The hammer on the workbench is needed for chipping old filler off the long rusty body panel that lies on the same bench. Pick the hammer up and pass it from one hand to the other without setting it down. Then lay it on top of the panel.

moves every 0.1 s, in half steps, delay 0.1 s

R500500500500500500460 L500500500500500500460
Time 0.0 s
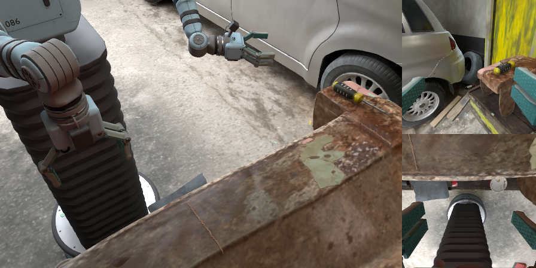C547 R446632355500600500416500447120e399583392 L552658495600507502501503400120e475622541

R503500501501496497460 L499502491499498503460
R505498501502488492460 L499506479495496508460
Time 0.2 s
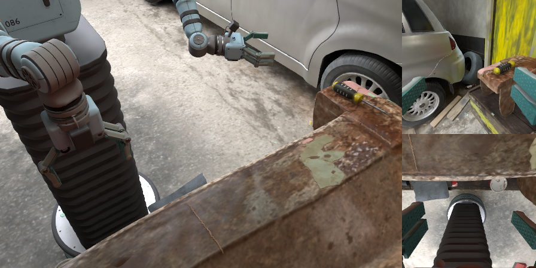C547 R446632355501600500416501446111e399583391 L552658495600508502502502400109e475623541

R509500499503480486460 L498512466491494512460
R512502500503472482472 L497516453489492516468
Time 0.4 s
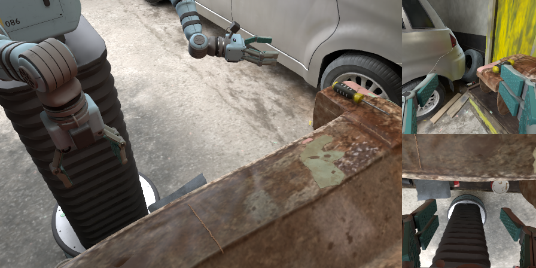C547 R448631356506600502420505440073e399589391 L552659491599512504505499400072e474627539

R512502500503470482500 L497520444488490519500
R514502501504470479500 L498522438486490520500
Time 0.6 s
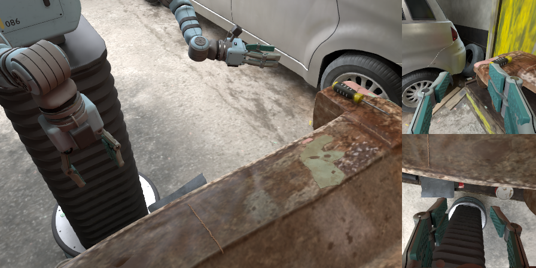C547 R449631356512599503428511431066e398593390 L552661486598519508509496401060e472634534

R514502501504470479500 L498522438485490521500
R514500501501470478500 L498522438485490521500
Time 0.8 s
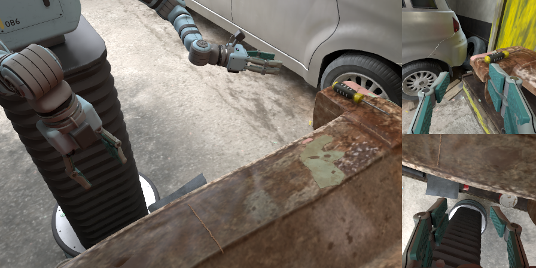C547 R451631356519598506438517424066e397596389 L552664479596527511514491401060e471641526

R512498500499470479500 L498522438486490523500
R512498500498470478500 L497522437486490523500
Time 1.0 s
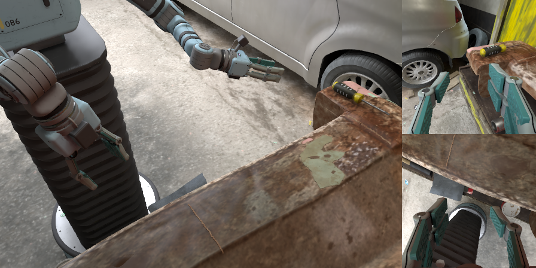C547 R452631356526596509448521417066e396598389 L552666473593535514519488403060e470646518

R512498500497472476500 L497522437485490521500
R512498500496472477500 L497522437483488522500
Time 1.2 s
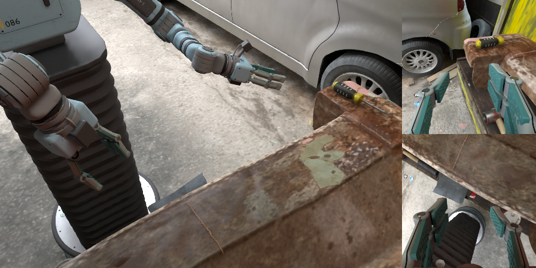C547 R453631356533594511459524412066e395601388 L552669466589542516524484404060e470649508

R510498501494472478500 L497522437483488522500
R510496501493472476500 L497524437486490523500
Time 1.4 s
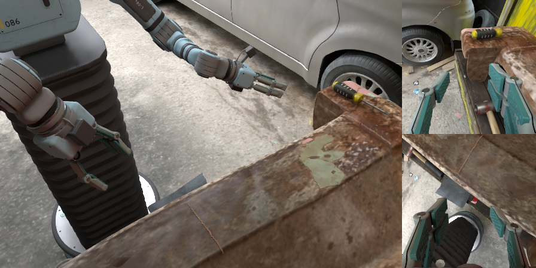C547 R455631356540591512471525408066e394604388 L552671459585550517531481407060e470650499

R510498501493472476500 L495522438486490523500
R509496499490472476500 L495522438483490522500
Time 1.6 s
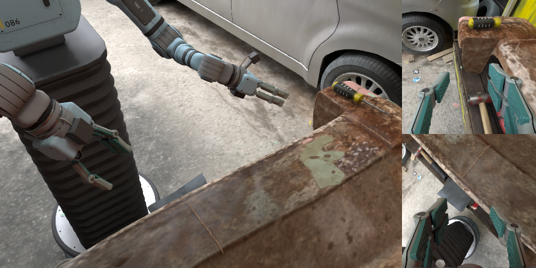C547 R456630356546588514483524405066e393607387 L551674452579558518536479409060e471650490

R507496500490476476500 L497520444486490520500
R505496501489476478500 L495518449487490517500
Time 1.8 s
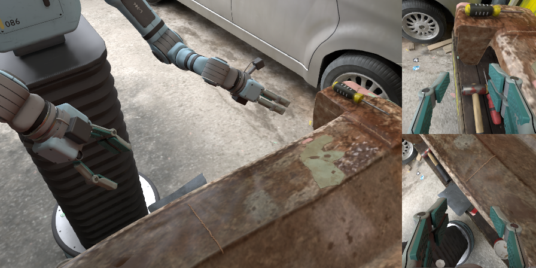C547 R456630356553584515494521402066e391610387 L551676446574565518541478412060e472648482

R505498501490480480500 L497514460489494513500
R505498501492482484500 L499510471491496512500
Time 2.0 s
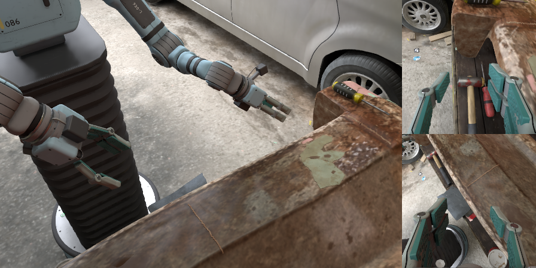C547 R457630356557580516503517402066e390612387 L551677441570569518545477414060e473647477

R503498501496488489500 L499506482
L499502494497498502500
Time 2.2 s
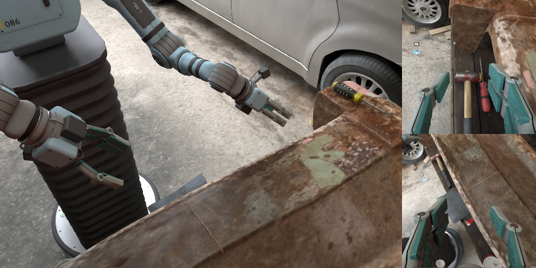C547 R458629356560578517509515402066e389613386 L551678439568571518547476415060e473646475

hold
hold
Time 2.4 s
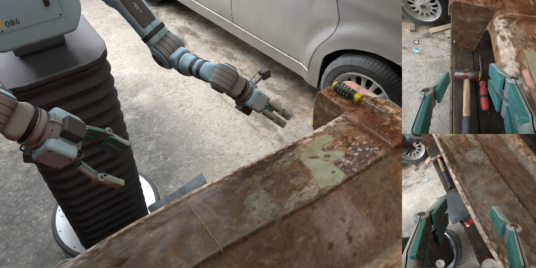C547 R458629356560578518509515402066e389613386 L551678439568572517548476415060e473645474

hold
R500502500 L500504500
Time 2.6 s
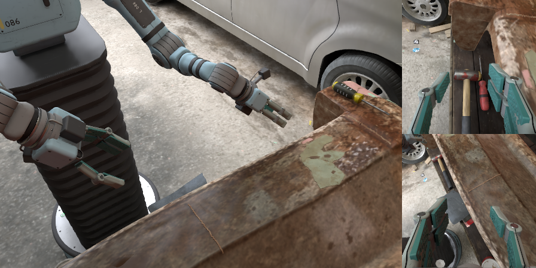C547 R458629356560578518509515402066e389613386 L551678439568572517547476415060e473646475

R500512500e500514500 L500514500e500514500
R500528500e500530500 L500526500e500528500
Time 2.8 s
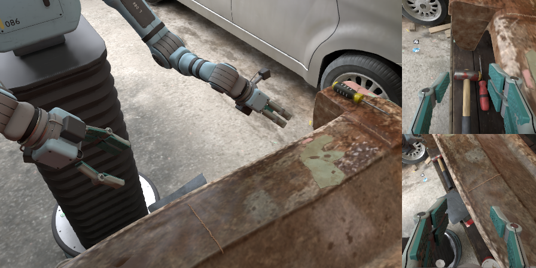C547 R458630356560578517509515402066e389614386 L551679439568571517547476415060e473646475

R500542500e500544500 L498540501e501542502
R500548500e500548500 L500548500e500544500
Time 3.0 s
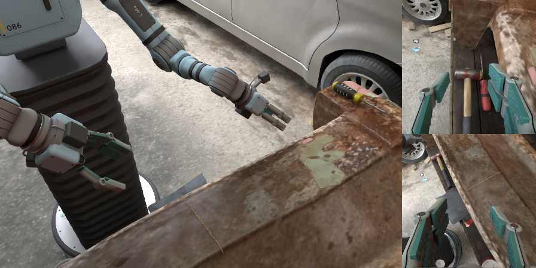C547 R458635356560578517509515402066e389618386 L551683439568572517547476415060e473650475

R500552500e499550503 L500554500e499546498
R500546500e500546500 L500546500e500544500
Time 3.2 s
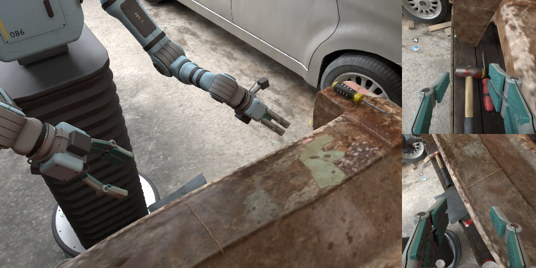C547 R458641356560578518509515402066e389624387 L551690439568572517547476415060e473655475

R498542501e500544500 L500542500e500542500
R498538501e500542500 L500540500e500542500
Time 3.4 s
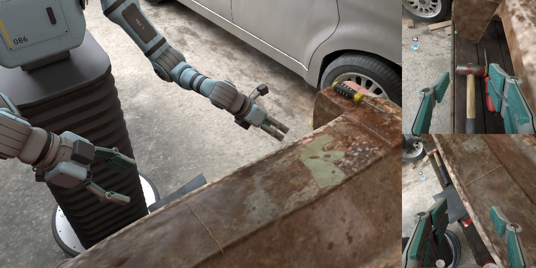C547 R458645356560578518509515402066e389629387 L551694439568572517547476415060e473660475

R500542500e500544500 L498542501e500544500
R500544500e500544500 L498542501e500544500
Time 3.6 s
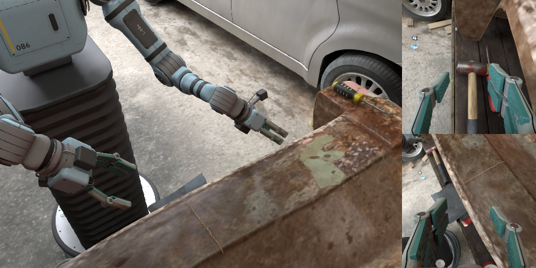C547 R458650356560578517509515402066e389633387 L551699439568572517547476415060e473665475

R500542500e500542500 L500540500e500542500
R500542500e500544500 L500542500e502542499
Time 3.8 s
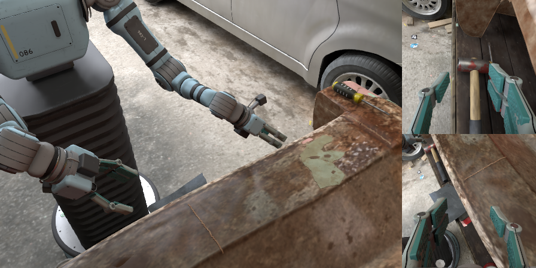C547 R458655356560578518509515402066e389638387 L551703439568571517547476415060e473669475

R500540500e500544500 L500542500e500542500
R498540501e500542500 L500542500e500542500
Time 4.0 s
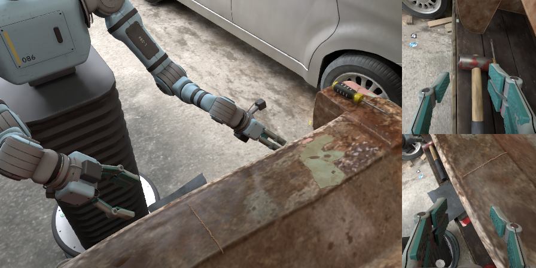C547 R458659356560578518509515402066e389642387 L551708439568572517547476415060e473674475

R498538501e500540500 L500538500e500540500
R500536500e500540500 L500534500e502540499
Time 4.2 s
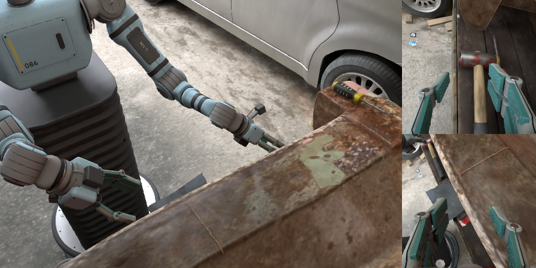C547 R458663356560578518509515402066e389647387 L551712439568571517547476415060e473678475

R500526500e501532497 L500524500e503538501
R500514500 L498514501
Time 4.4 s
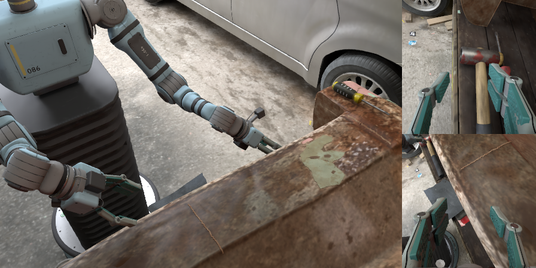C547 R458667356560578518509515402066e389650386 L551715439568572517547476415060e473682475

hold
L500500500
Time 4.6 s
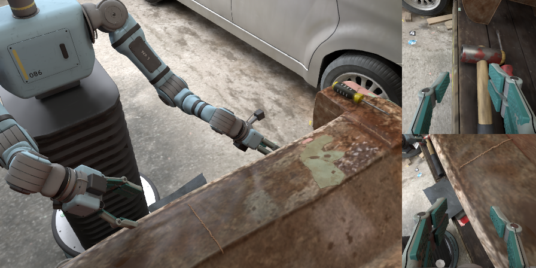C547 R458667356560578518509515402066e389651386 L551716439568571517547476415060e473683475

hold
hold
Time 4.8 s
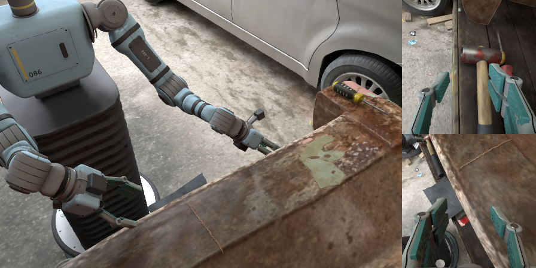C547 R458667356560578518509515402066e389651386 L551716439568571517547476415060e473683475

L504504488500500500485
L511510475
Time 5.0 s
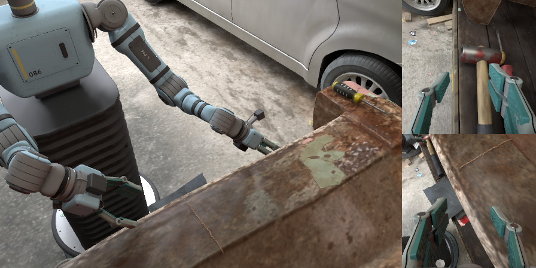C547 R458667356560578518509515402066e389651386 L551716438568571517547476415060e473683474

L518518468
L523524468
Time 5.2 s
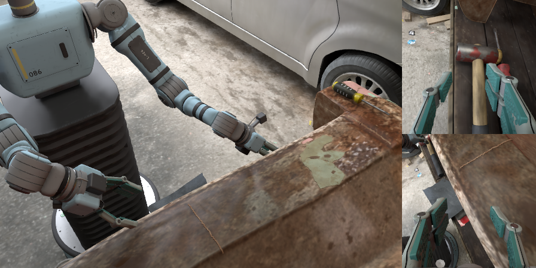C547 R458667356560578517509515402066e389651386 L553718435568572518548476415045e474680469

L526530482
L530532496
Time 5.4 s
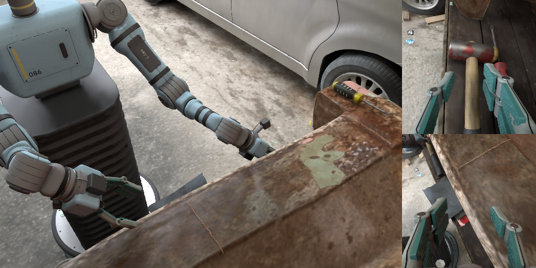C547 R458667356560578517509515402066e389651386 L556721433567572518548476416045e475677465

L526528505
L522524506
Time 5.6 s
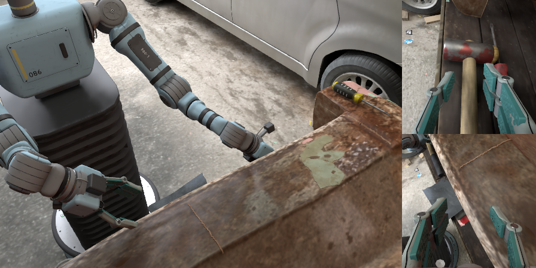C547 R458667356560578517509515402066e389651386 L559724433568571518548476416045e477675464

L516520504
L511514503
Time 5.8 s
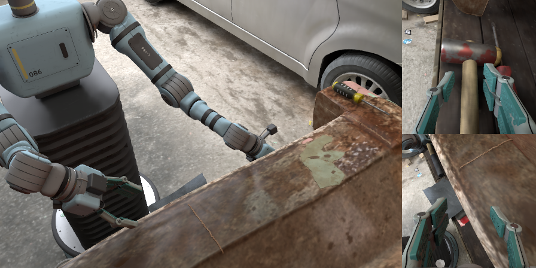C547 R458667356560578517509515402066e389651386 L561727434568571518548476415045e478673462

L505506501
hold
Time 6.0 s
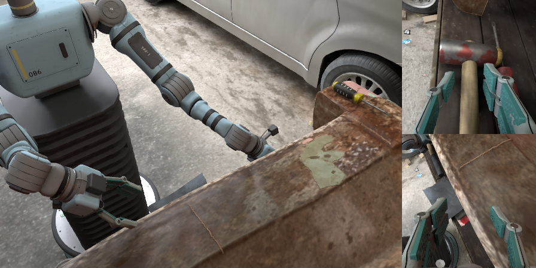C547 R457667356560578518509515402066e389651386 L561727434568571518548476415045e479672462

hold
L503506501500500500460
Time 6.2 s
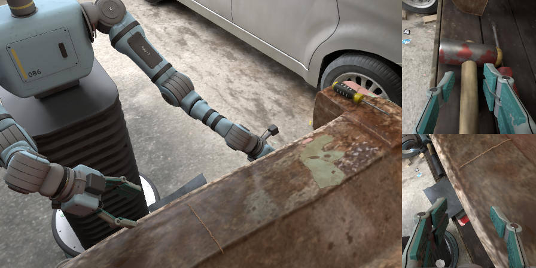C547 R457667356560578518509515402066e389651386 L562727434568571518548476415045e479672462

L501506502500500500460
L501504502498500501460
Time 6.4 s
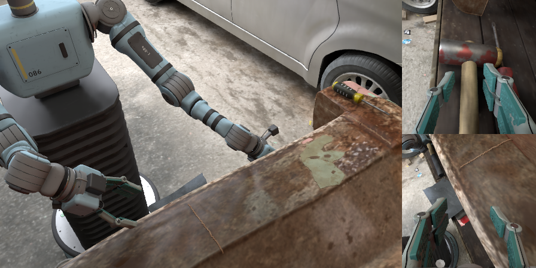C547 R457667356560578518509515402066e389651386 L562727434568571518548476415033e479672462

L503502501498500501467
hold
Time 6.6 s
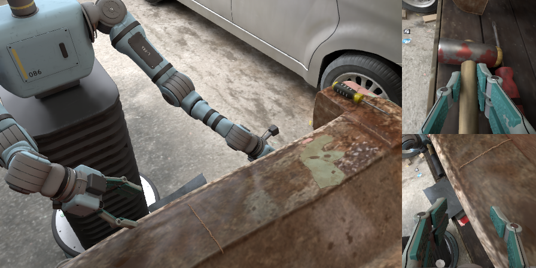C547 R458667356560578518509515402066e389651386 L562727434567572518548476416024e479672462

hold
L501500502
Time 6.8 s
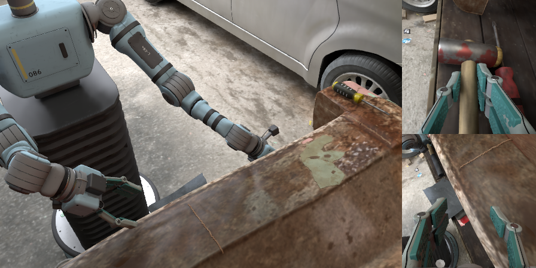C547 R458667356560578518509515402066e389651386 L562727434567572518548476416024e479672462

L501494502
L499484503
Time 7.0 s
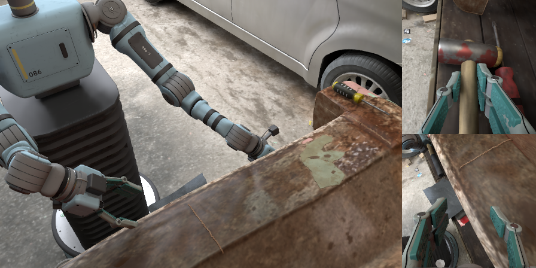C547 R458667356560578518509515402066e389651386 L562727434567572517548476416024e479672462

L498470504
L494460506
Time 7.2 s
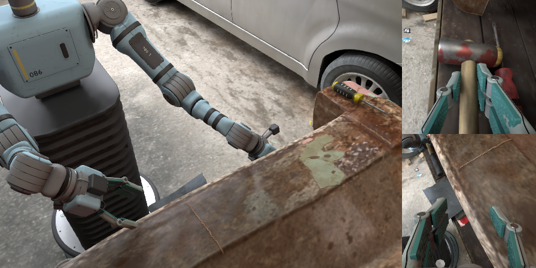C547 R458667356560578518509515402066e389651386 L562725434567573517548476416024e479673464

L493460504
L493462504
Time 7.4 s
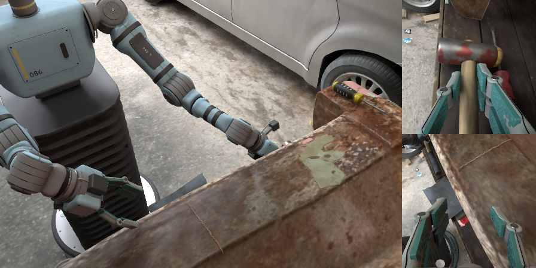C547 R458667356560578518509515402066e389651386 L561721435567573517548476416024e478675466

L497476502
hold
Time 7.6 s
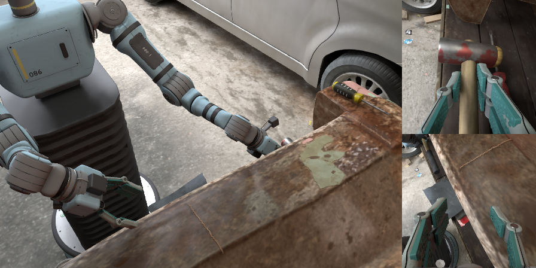C547 R458667356560578518509515402066e389651386 L560719435567573517548476416024e478675467

hold
hold
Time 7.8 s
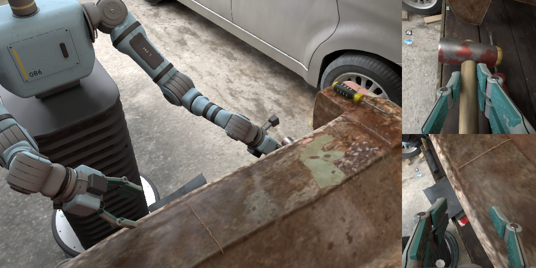C547 R458667356560578518509515402066e389651386 L561719435567572517548476416024e478675466

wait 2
L496492500
hold
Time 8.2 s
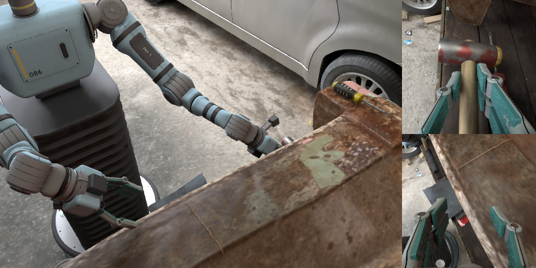C547 R458667356560578518509515402066e389651386 L561719435567572517548476416024e478675467

hold
hold
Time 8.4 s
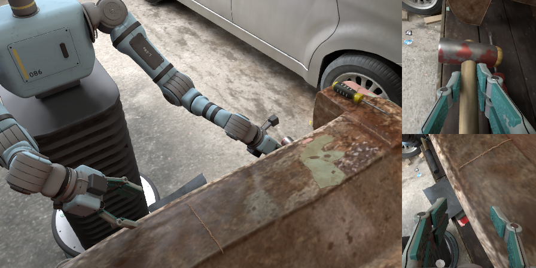C547 R458667356560578518509515402066e389651386 L560718435567572517548476416024e478675467

R497498502493492492500 L489480504501502497500
R498496504489486486500 L479466508
R498496504486480480500 L469452514
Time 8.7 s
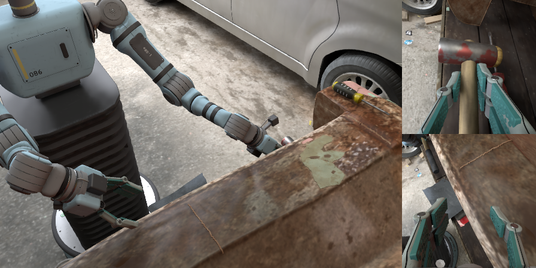C547 R458667356562576517513512402066e388653387 L559716435567572516547475415024e477678469

R498496504484478477500 L464442514502500499500
R498494504481478476500 L462434511501502497500
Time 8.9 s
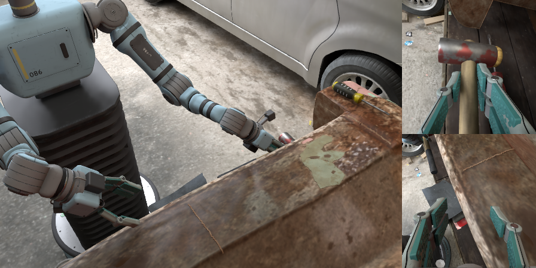C547 R458667356566573518521505402066e387655387 L556711437568572516547475415024e477680472

R498496504481478476500 L462432506501502497500
R498496504481478476500 L463430501501502497500
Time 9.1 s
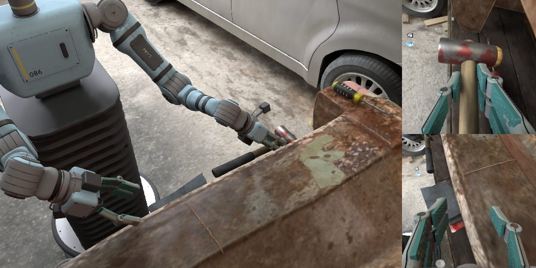C547 R458666357571568519529496404066e385658387 L552704438568571515545474415024e476681474

R498494504478480476500 L465428495500502496500
R495496503478480476500 L465426488499502494500
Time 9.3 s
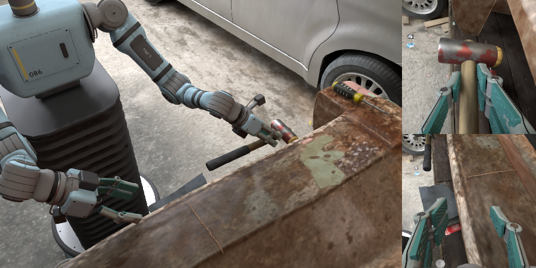C547 R458666357575563520536487408066e384661387 L548697438569571514544474414024e476681474

R495496503477482474500 L465426484497502495500
R494496506477482474500 L464428479498504497500
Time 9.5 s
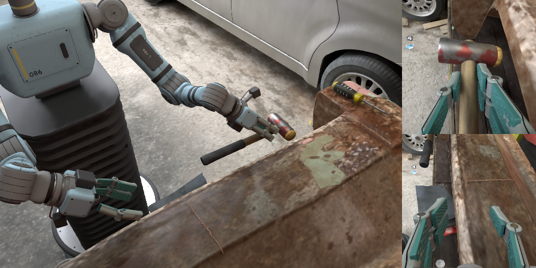C547 R458665357579558520541476412066e382664388 L544690436571570512543472414024e475680472

R494496506477484477500 L467428476498504497500
R493494504475484478500 L467430468497504495500
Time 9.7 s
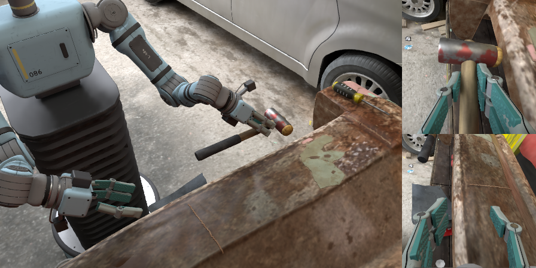C547 R457665358583553520543464417066e380666389 L541682434571569511541471414024e475679467

R493494504474484476500 L466434462497506495500
R494496506475486473500 L466440451498508497500
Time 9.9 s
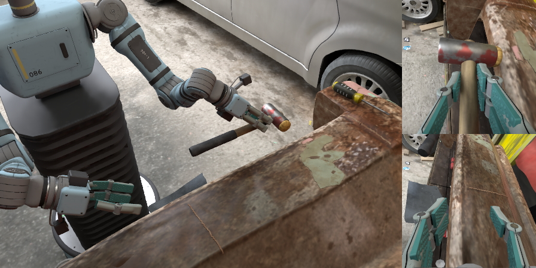C547 R457664358585548520544453424066e378669389 L537676431573568509540469414024e473677462

R491496505476488475500 L468448442499508498500
R491494505474488476500 L471458436500510500500
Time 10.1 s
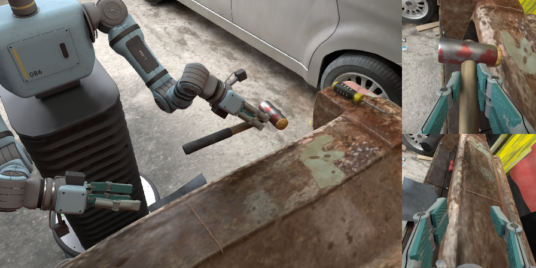C547 R457664359589542520543442431066e376672390 L534670425573568506537468413024e470674454

R491494505474488476500 L472464433500510500500
R490496506474490476500 L474468429500510500500
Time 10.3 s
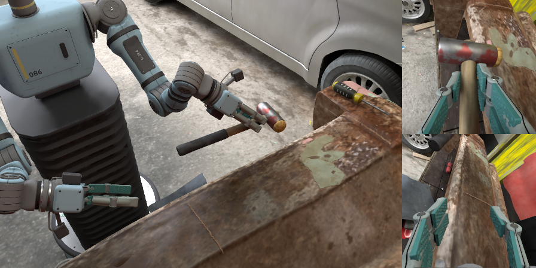C547 R456663359591536520540432439066e374674391 L531666418573568505535469411024e467671448

R490496506472492477500 L473470428500512500500
R490496506472494477500 L473476428500514500500
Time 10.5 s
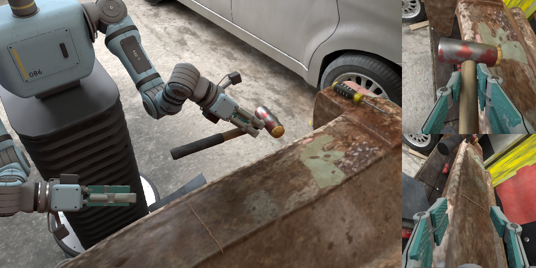C547 R455663360593530520536423448066e372676392 L529663411572569503532470410024e464667442

R489494509471494475500 L472480426501514502500
R489494509471494475500 L474484425501512502500
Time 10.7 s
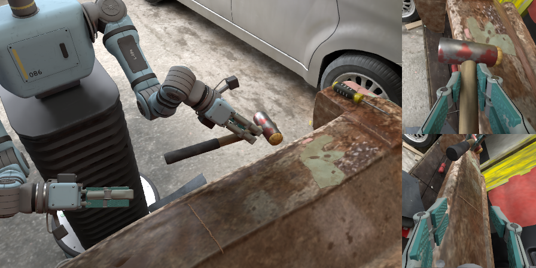C547 R454662360595524519530415457066e370679394 L526661403572569500528471409024e461663438

R488494507470494476500 L474486425501512502500
R485494506471496478500 L474490425501514502500
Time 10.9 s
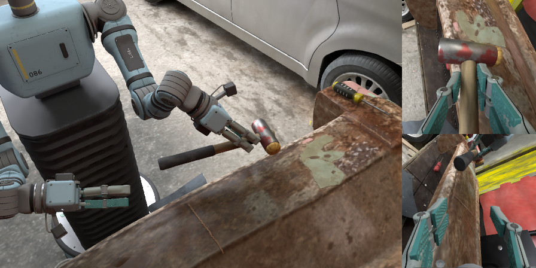C547 R453662361597518519523408468066e368681395 L524660395571570499526473407024e459658434

R486494508472498477500 L473492428502514503500
R486496508472498477500 L475492435501512502500
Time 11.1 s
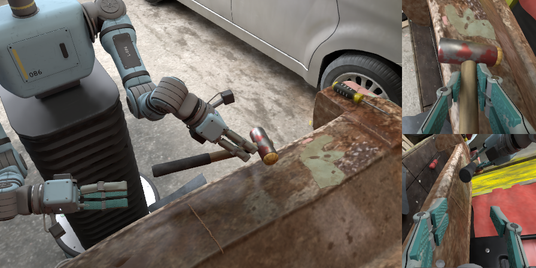C547 R451661362598512518516404478066e366683397 L521660387570571497522475406024e458653431

R486496508473500479500 L480492447500510500500
R488494507478500483500 L485494460498508501500
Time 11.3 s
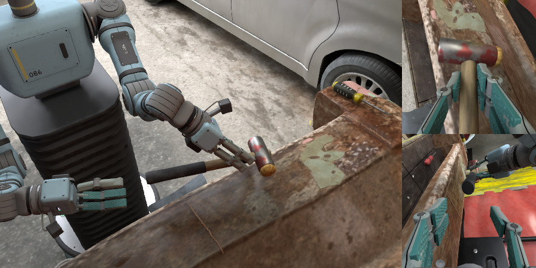C547 R450661362598506517508401489066e364685399 L519659380569572495519476405024e456649428

R492496507480500486500 L490494471499506503500
R496498505 L494494485
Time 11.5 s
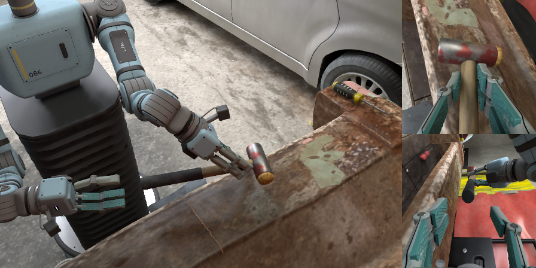C547 R449661363599502516502400497066e363686400 L518659376568573494517476404024e456646427

L495496496499502498500
hold
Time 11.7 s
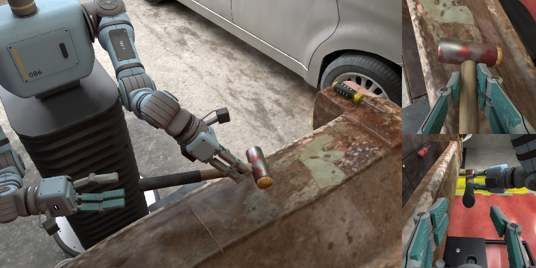C547 R449661363599501516501400500066e363686400 L518659375568573493516476404024e456646427

R497498502499500498500
hold
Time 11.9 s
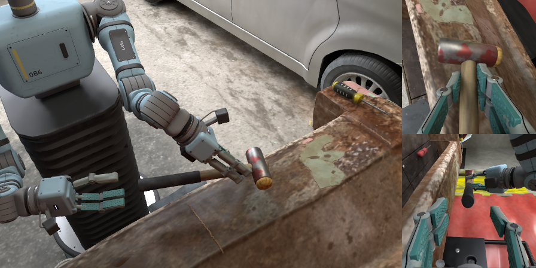C547 R449661363599500516500400500066e363686400 L517659375568573493516476404024e456646427

hold
hold
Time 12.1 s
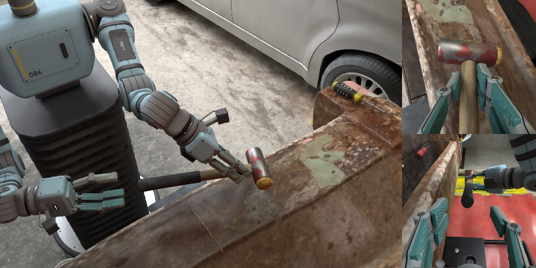C547 R449661363599500516500400500066e363686400 L518659375568573493516476404024e456646427

hold
R498498501
hold
R497498502
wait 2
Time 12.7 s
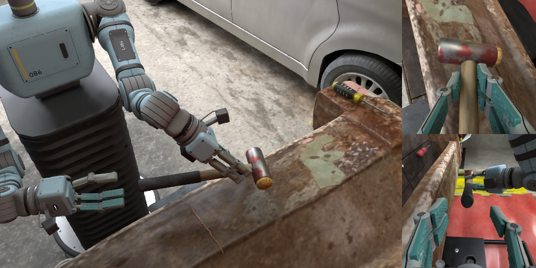C547 R449660363599500516500400500066e362686400 L518659375568573493516476404024e456646427

hold
R522498506500500500485 L498494501
R546500510
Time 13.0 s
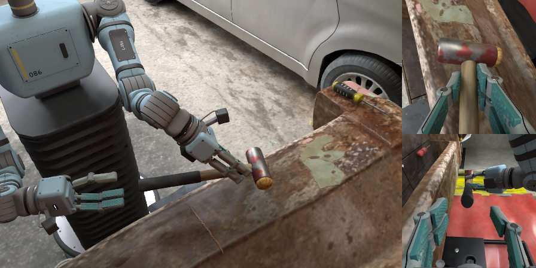C547 R449661363599500516500400500065e364686400 L518659375568573493516476404024e456646427

R568500513
R582500516500500500500
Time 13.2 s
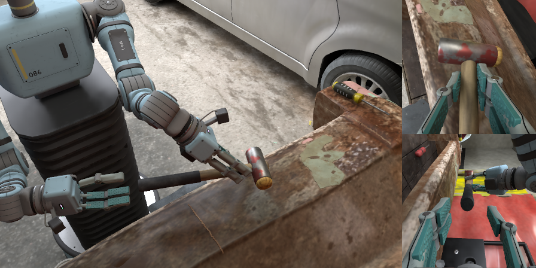C547 R455661365599500517500400500051e370684402 L517659375568573493516476404024e456646427

R577500517
R564500513500500500500
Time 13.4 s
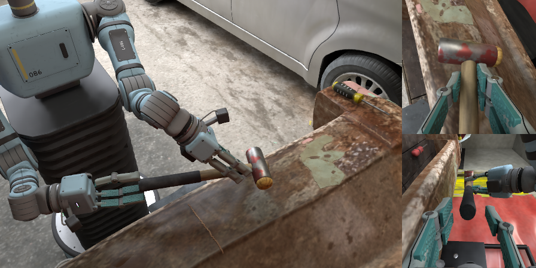C547 R464661366598499517499400500051e376681403 L518659375568573493516476404024e456646427

R548498511
R533498508
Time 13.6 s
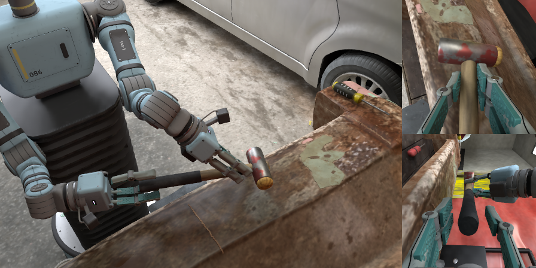C547 R471661367598499518499400500051e380679403 L518659375568573493516476404024e456646427

R516498504500502500500
hold
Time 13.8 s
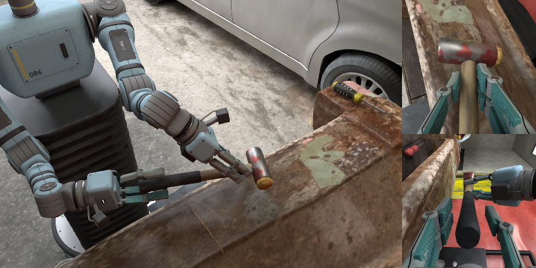C547 R474661368598499518499400500051e382678403 L518659375568573493516476404024e456646427

hold
hold
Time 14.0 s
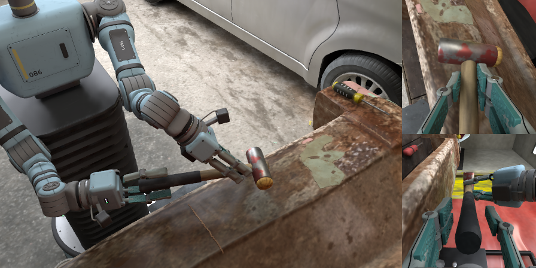C547 R475661368599499517499400500051e382678404 L518659375568573493516476404024e456646427

R498498501500500500460
R499498503500500500460
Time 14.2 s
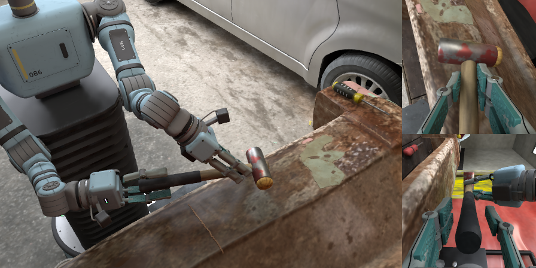C547 R474661368599499517499400500051e382678404 L518659375568573493516476404024e456646427

R499498503500500500460
R498500501500500500465
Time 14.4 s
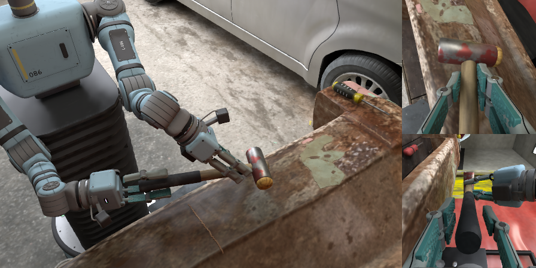C547 R475661368599499517499400500026e382678404 L518659375568573493516476404024e456646427

hold
hold
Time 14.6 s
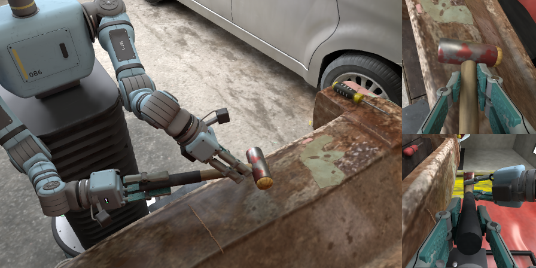C547 R475661368599499517499400500025e382678404 L518659375568573493516476404024e456646427

hold
hold
L498498501500502500540
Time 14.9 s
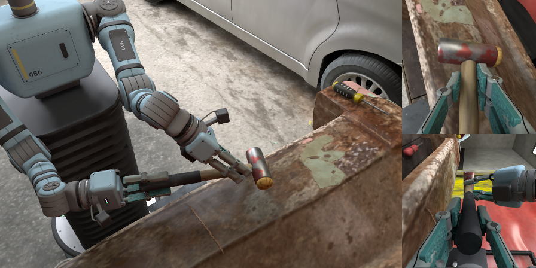C547 R475661368599499517499400500025e382678404 L518659375568573493516476404024e456646427

L498498501500502500540
L497498502500500500540
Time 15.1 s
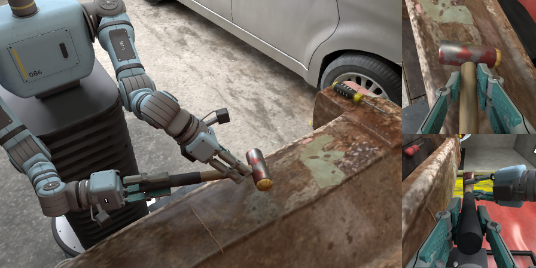C547 R475662367599503516503400500026e382678403 L518659375568573493515476404038e456646427

hold
hold
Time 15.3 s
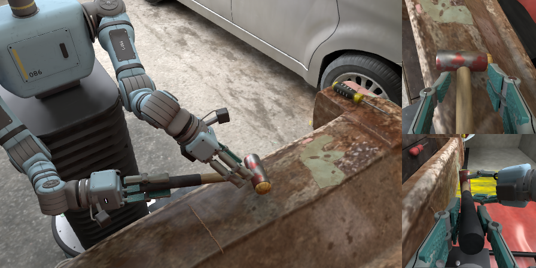C547 R475662367599503517503400500027e382677403 L518659375568573493516476404066e456646427

R498492504
R494492501501502490500 L490490503
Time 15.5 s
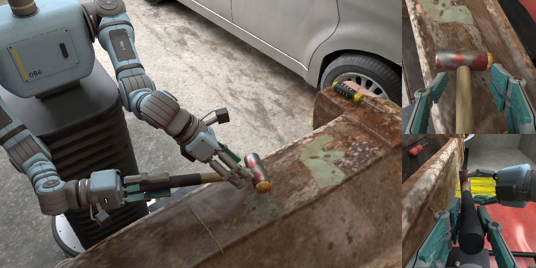C547 R475662368599503517503400500027e382677403 L518659375568573493516476404066e456646427

R489494497501504490500 L477476504
R482496490502508492500 L464460510
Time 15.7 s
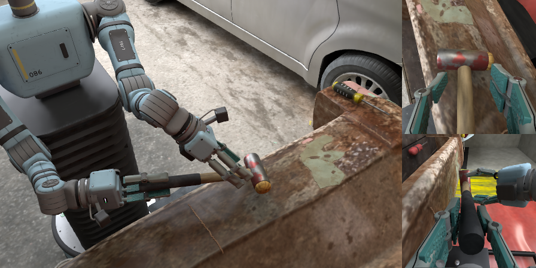C547 R474662367599503515503400501027e382678404 L516657375568573493516476404066e455646427

R474498483502512492500 L458446520501500497500
R465498477499516491500 L470444536501498495500
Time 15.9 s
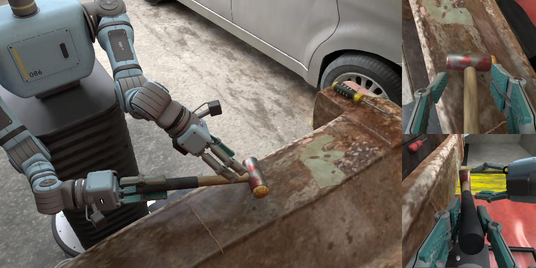C547 R471662365599504511504400500027e380680404 L511652377569572492515476404066e452646426

R460498472499518491500 L493452558502496492500
R462502471500518493500 L511462568504496491500
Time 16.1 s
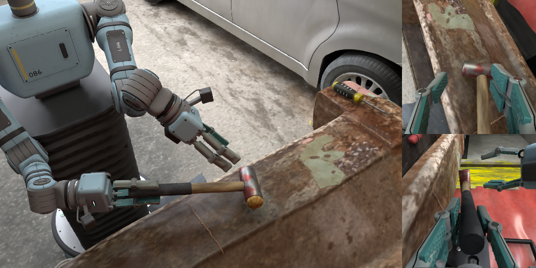C547 R467662361600504503504400501027e377682405 L510646383571570492514475404066e451648426

R471510478500514493500 L517474564504494491500
R482516485500510493500 L516478554502494492500
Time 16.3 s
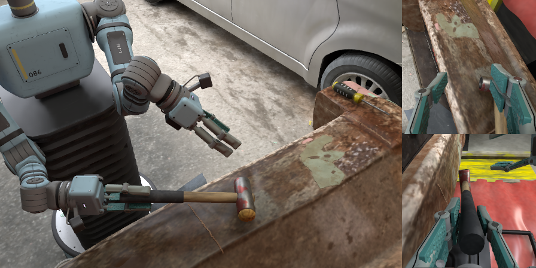C547 R464664359600504498504400500027e375684406 L512643389573568493514475404066e452650427

R491518493500504496500 L513482541503496493500
R496516500 L508488528
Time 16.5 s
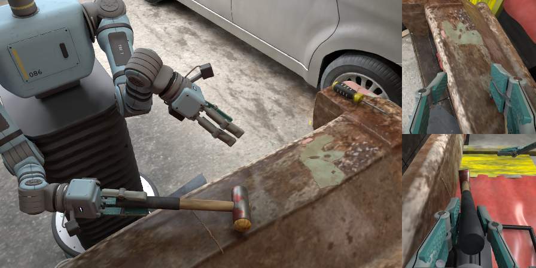C547 R463666358600505496505400500027e374685407 L514642393575566494514475404066e453652428

R497514502500500496500 L502494515
R499512503 L499498505502498499500
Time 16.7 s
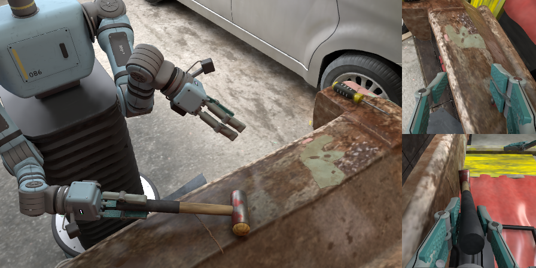C547 R463668358600506496506400500027e373685407 L514641395575566495515475404066e453652428

R499514503500500496500
R498516501
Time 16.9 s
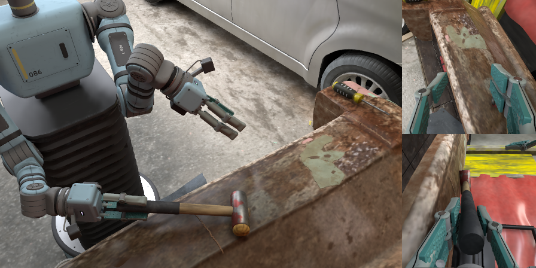C547 R462670358600505496505400500026e373686407 L514641395575566495515476404066e453652428

R500518500
R500514500499502498500
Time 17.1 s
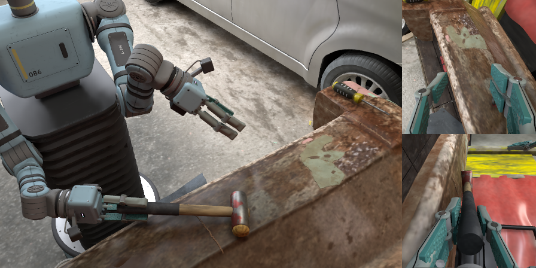C547 R462672358600505496505400500025e372686407 L514641395575566495515476404066e453652428

hold
hold
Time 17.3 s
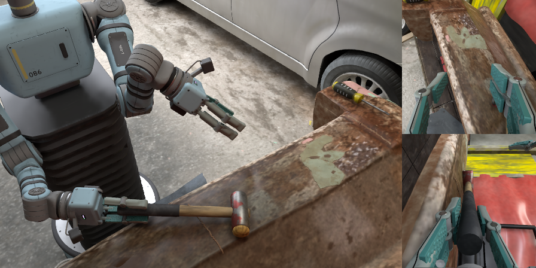C547 R462673358600504496504400499025e372687408 L514641395575566496515476404066e453652428

hold
hold
hold
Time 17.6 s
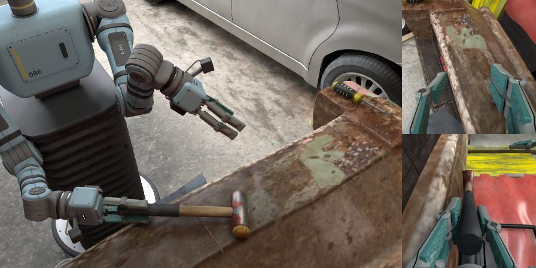C547 R462673358600504496504400499025e372687408 L514641395575566496515476404066e453652428

R502502499 L502500499
hold
hold
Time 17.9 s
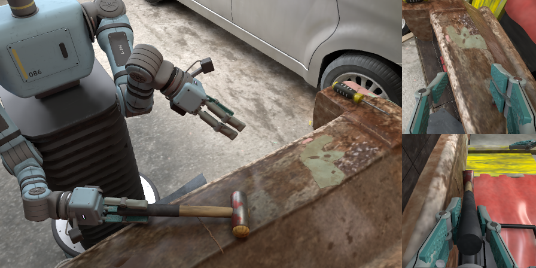C547 R462673358600504496504400499025e372687408 L514641395575566496515476404066e453652428

L501500502
hold
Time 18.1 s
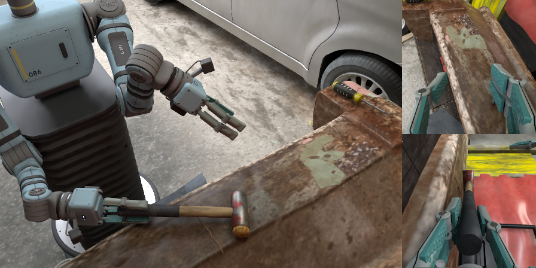C547 R462673358600504496504400499025e372687408 L514641395575566495515476404066e453652428

R501500502498500501511
hold
hold
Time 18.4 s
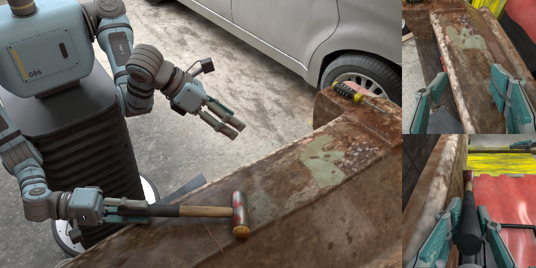C547 R462673358600505496505400499030e372687408 L514641395575566495515476404066e453652428

hold
R498498501 L500500500
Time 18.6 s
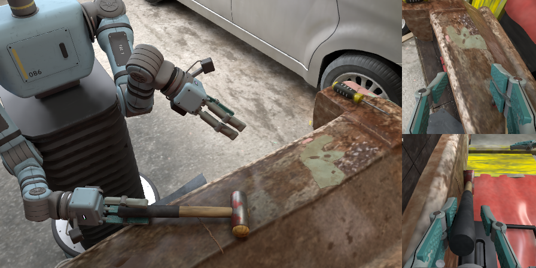C547 R463673358600505496505400500036e372687408 L514641395575566496515476404066e453652428

R487498501
R472502500
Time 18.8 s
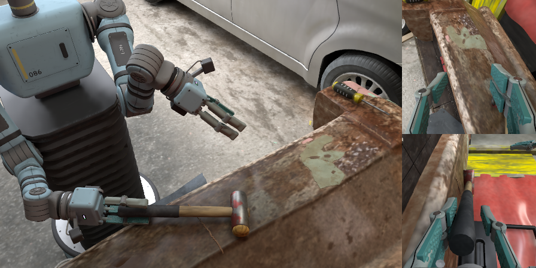C547 R462673358600505496505400500036e372687408 L514641395575566496515476404066e453652428

R459502501
R452504501
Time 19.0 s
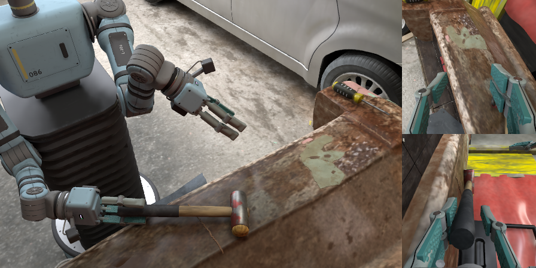C547 R459673358600505495505400500036e368689408 L514641395575566496515476404066e454652428

R451508499
R452512501
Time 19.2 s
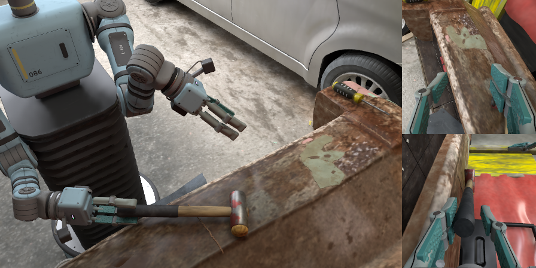C547 R453674358600505495505400500036e364690408 L514641395575566496515476404066e453652428

R456514501
R456516501500498500500
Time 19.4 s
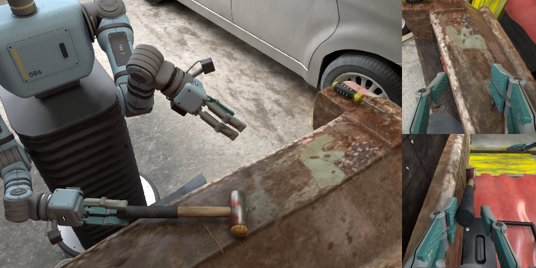C547 R448675358600505495505400500036e359692409 L514641395575566496515476404066e453652428

R447506501500498504500
R437492500500500512500
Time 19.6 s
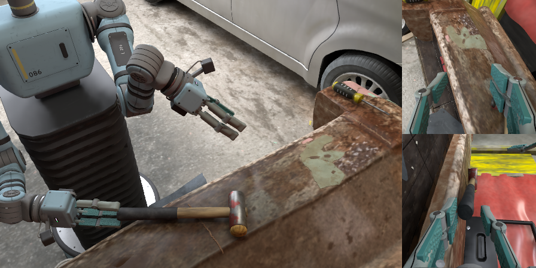C547 R443677358600506496506400500036e354693408 L514641395575566495515476404066e454652428

R443482502500500516500
R456478501500500516500
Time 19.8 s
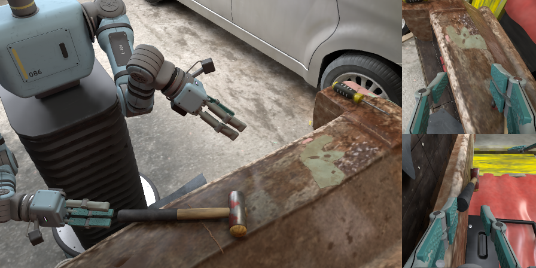C547 R436675358599511495511401500036e348693406 L514641395575566496515476404066e454652428

R477484500502498511500
R493494500
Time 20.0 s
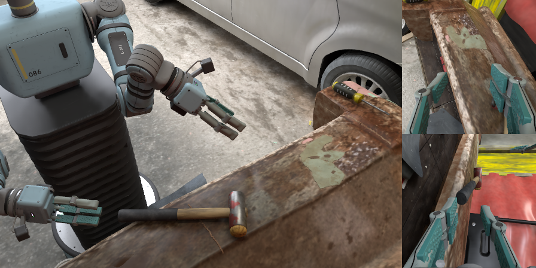C547 R432673358598517495517401499036e346692404 L514641395575566495515476404066e453652428

hold
hold
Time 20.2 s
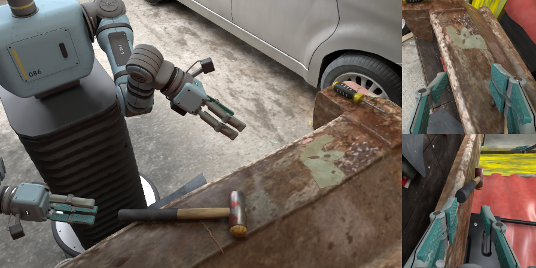C547 R432673358598517496517402499036e345692404 L514641395575566496515476404066e453652428

R480488505499500510540
R458478509500500519540
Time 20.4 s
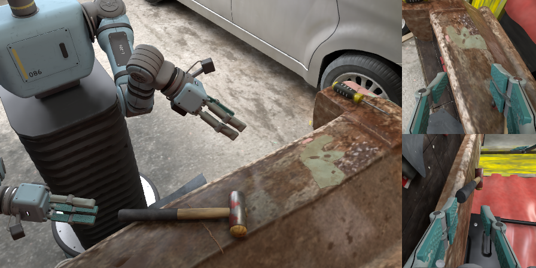C547 R432673358598518496518402499037e344692403 L514641395575566496515476404066e453652428

R452476510500500523538
R458480509502500522500
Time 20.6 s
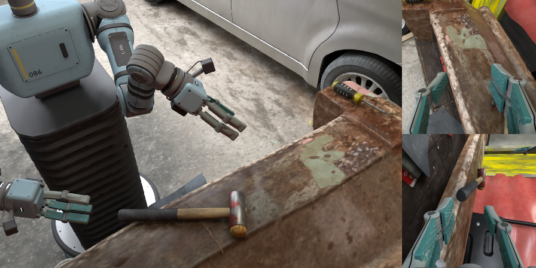C547 R427670359596526495526403499065e340690399 L514641395575566496515476404066e453652428

R475488505
R492494502500498504500
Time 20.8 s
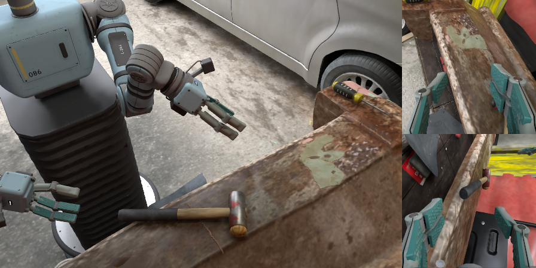C547 R422668360594533495533406498078e338688397 L514641395575566495515476404066e453652428

hold
hold
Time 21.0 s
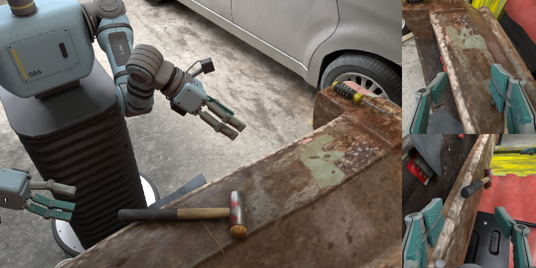C547 R422668360594534496534406499078e338688396 L514641395575566496515476404066e453652428

hold
R500500500
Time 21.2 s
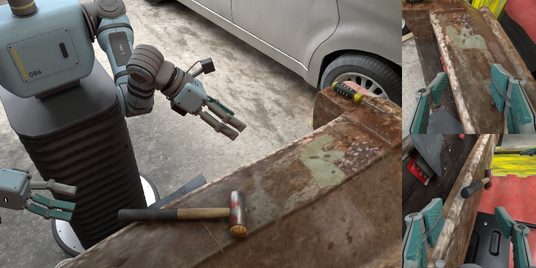C547 R422668360594534496534406499078e338688396 L514641395575566496515476404066e453652428

hold
hold
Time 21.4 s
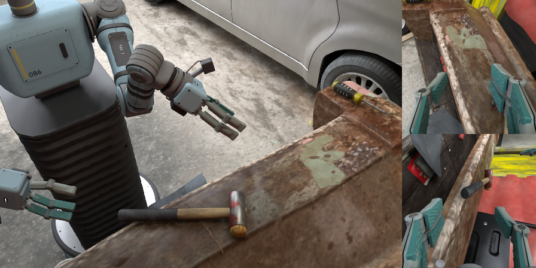C547 R422668360594534496534406499078e338688396 L514641395575566495515476404066e453652428

hold
hold
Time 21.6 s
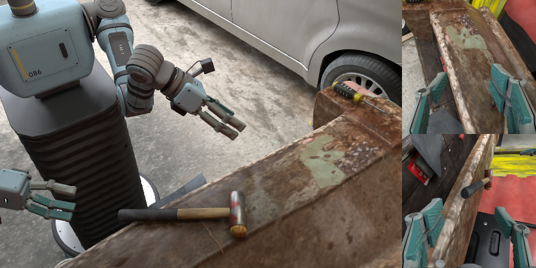C547 R422668360594534496534406499078e338688396 L514641395575566495515476404066e453652428

hold
hold
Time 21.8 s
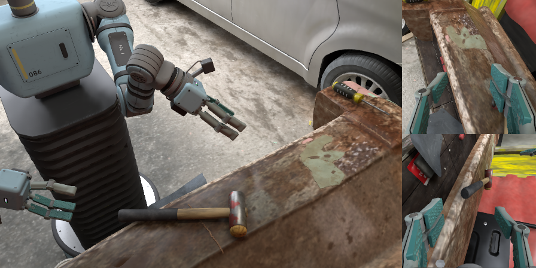C547 R422668360594534496534406499078e338688396 L514641395575566495515476404066e453652428

done
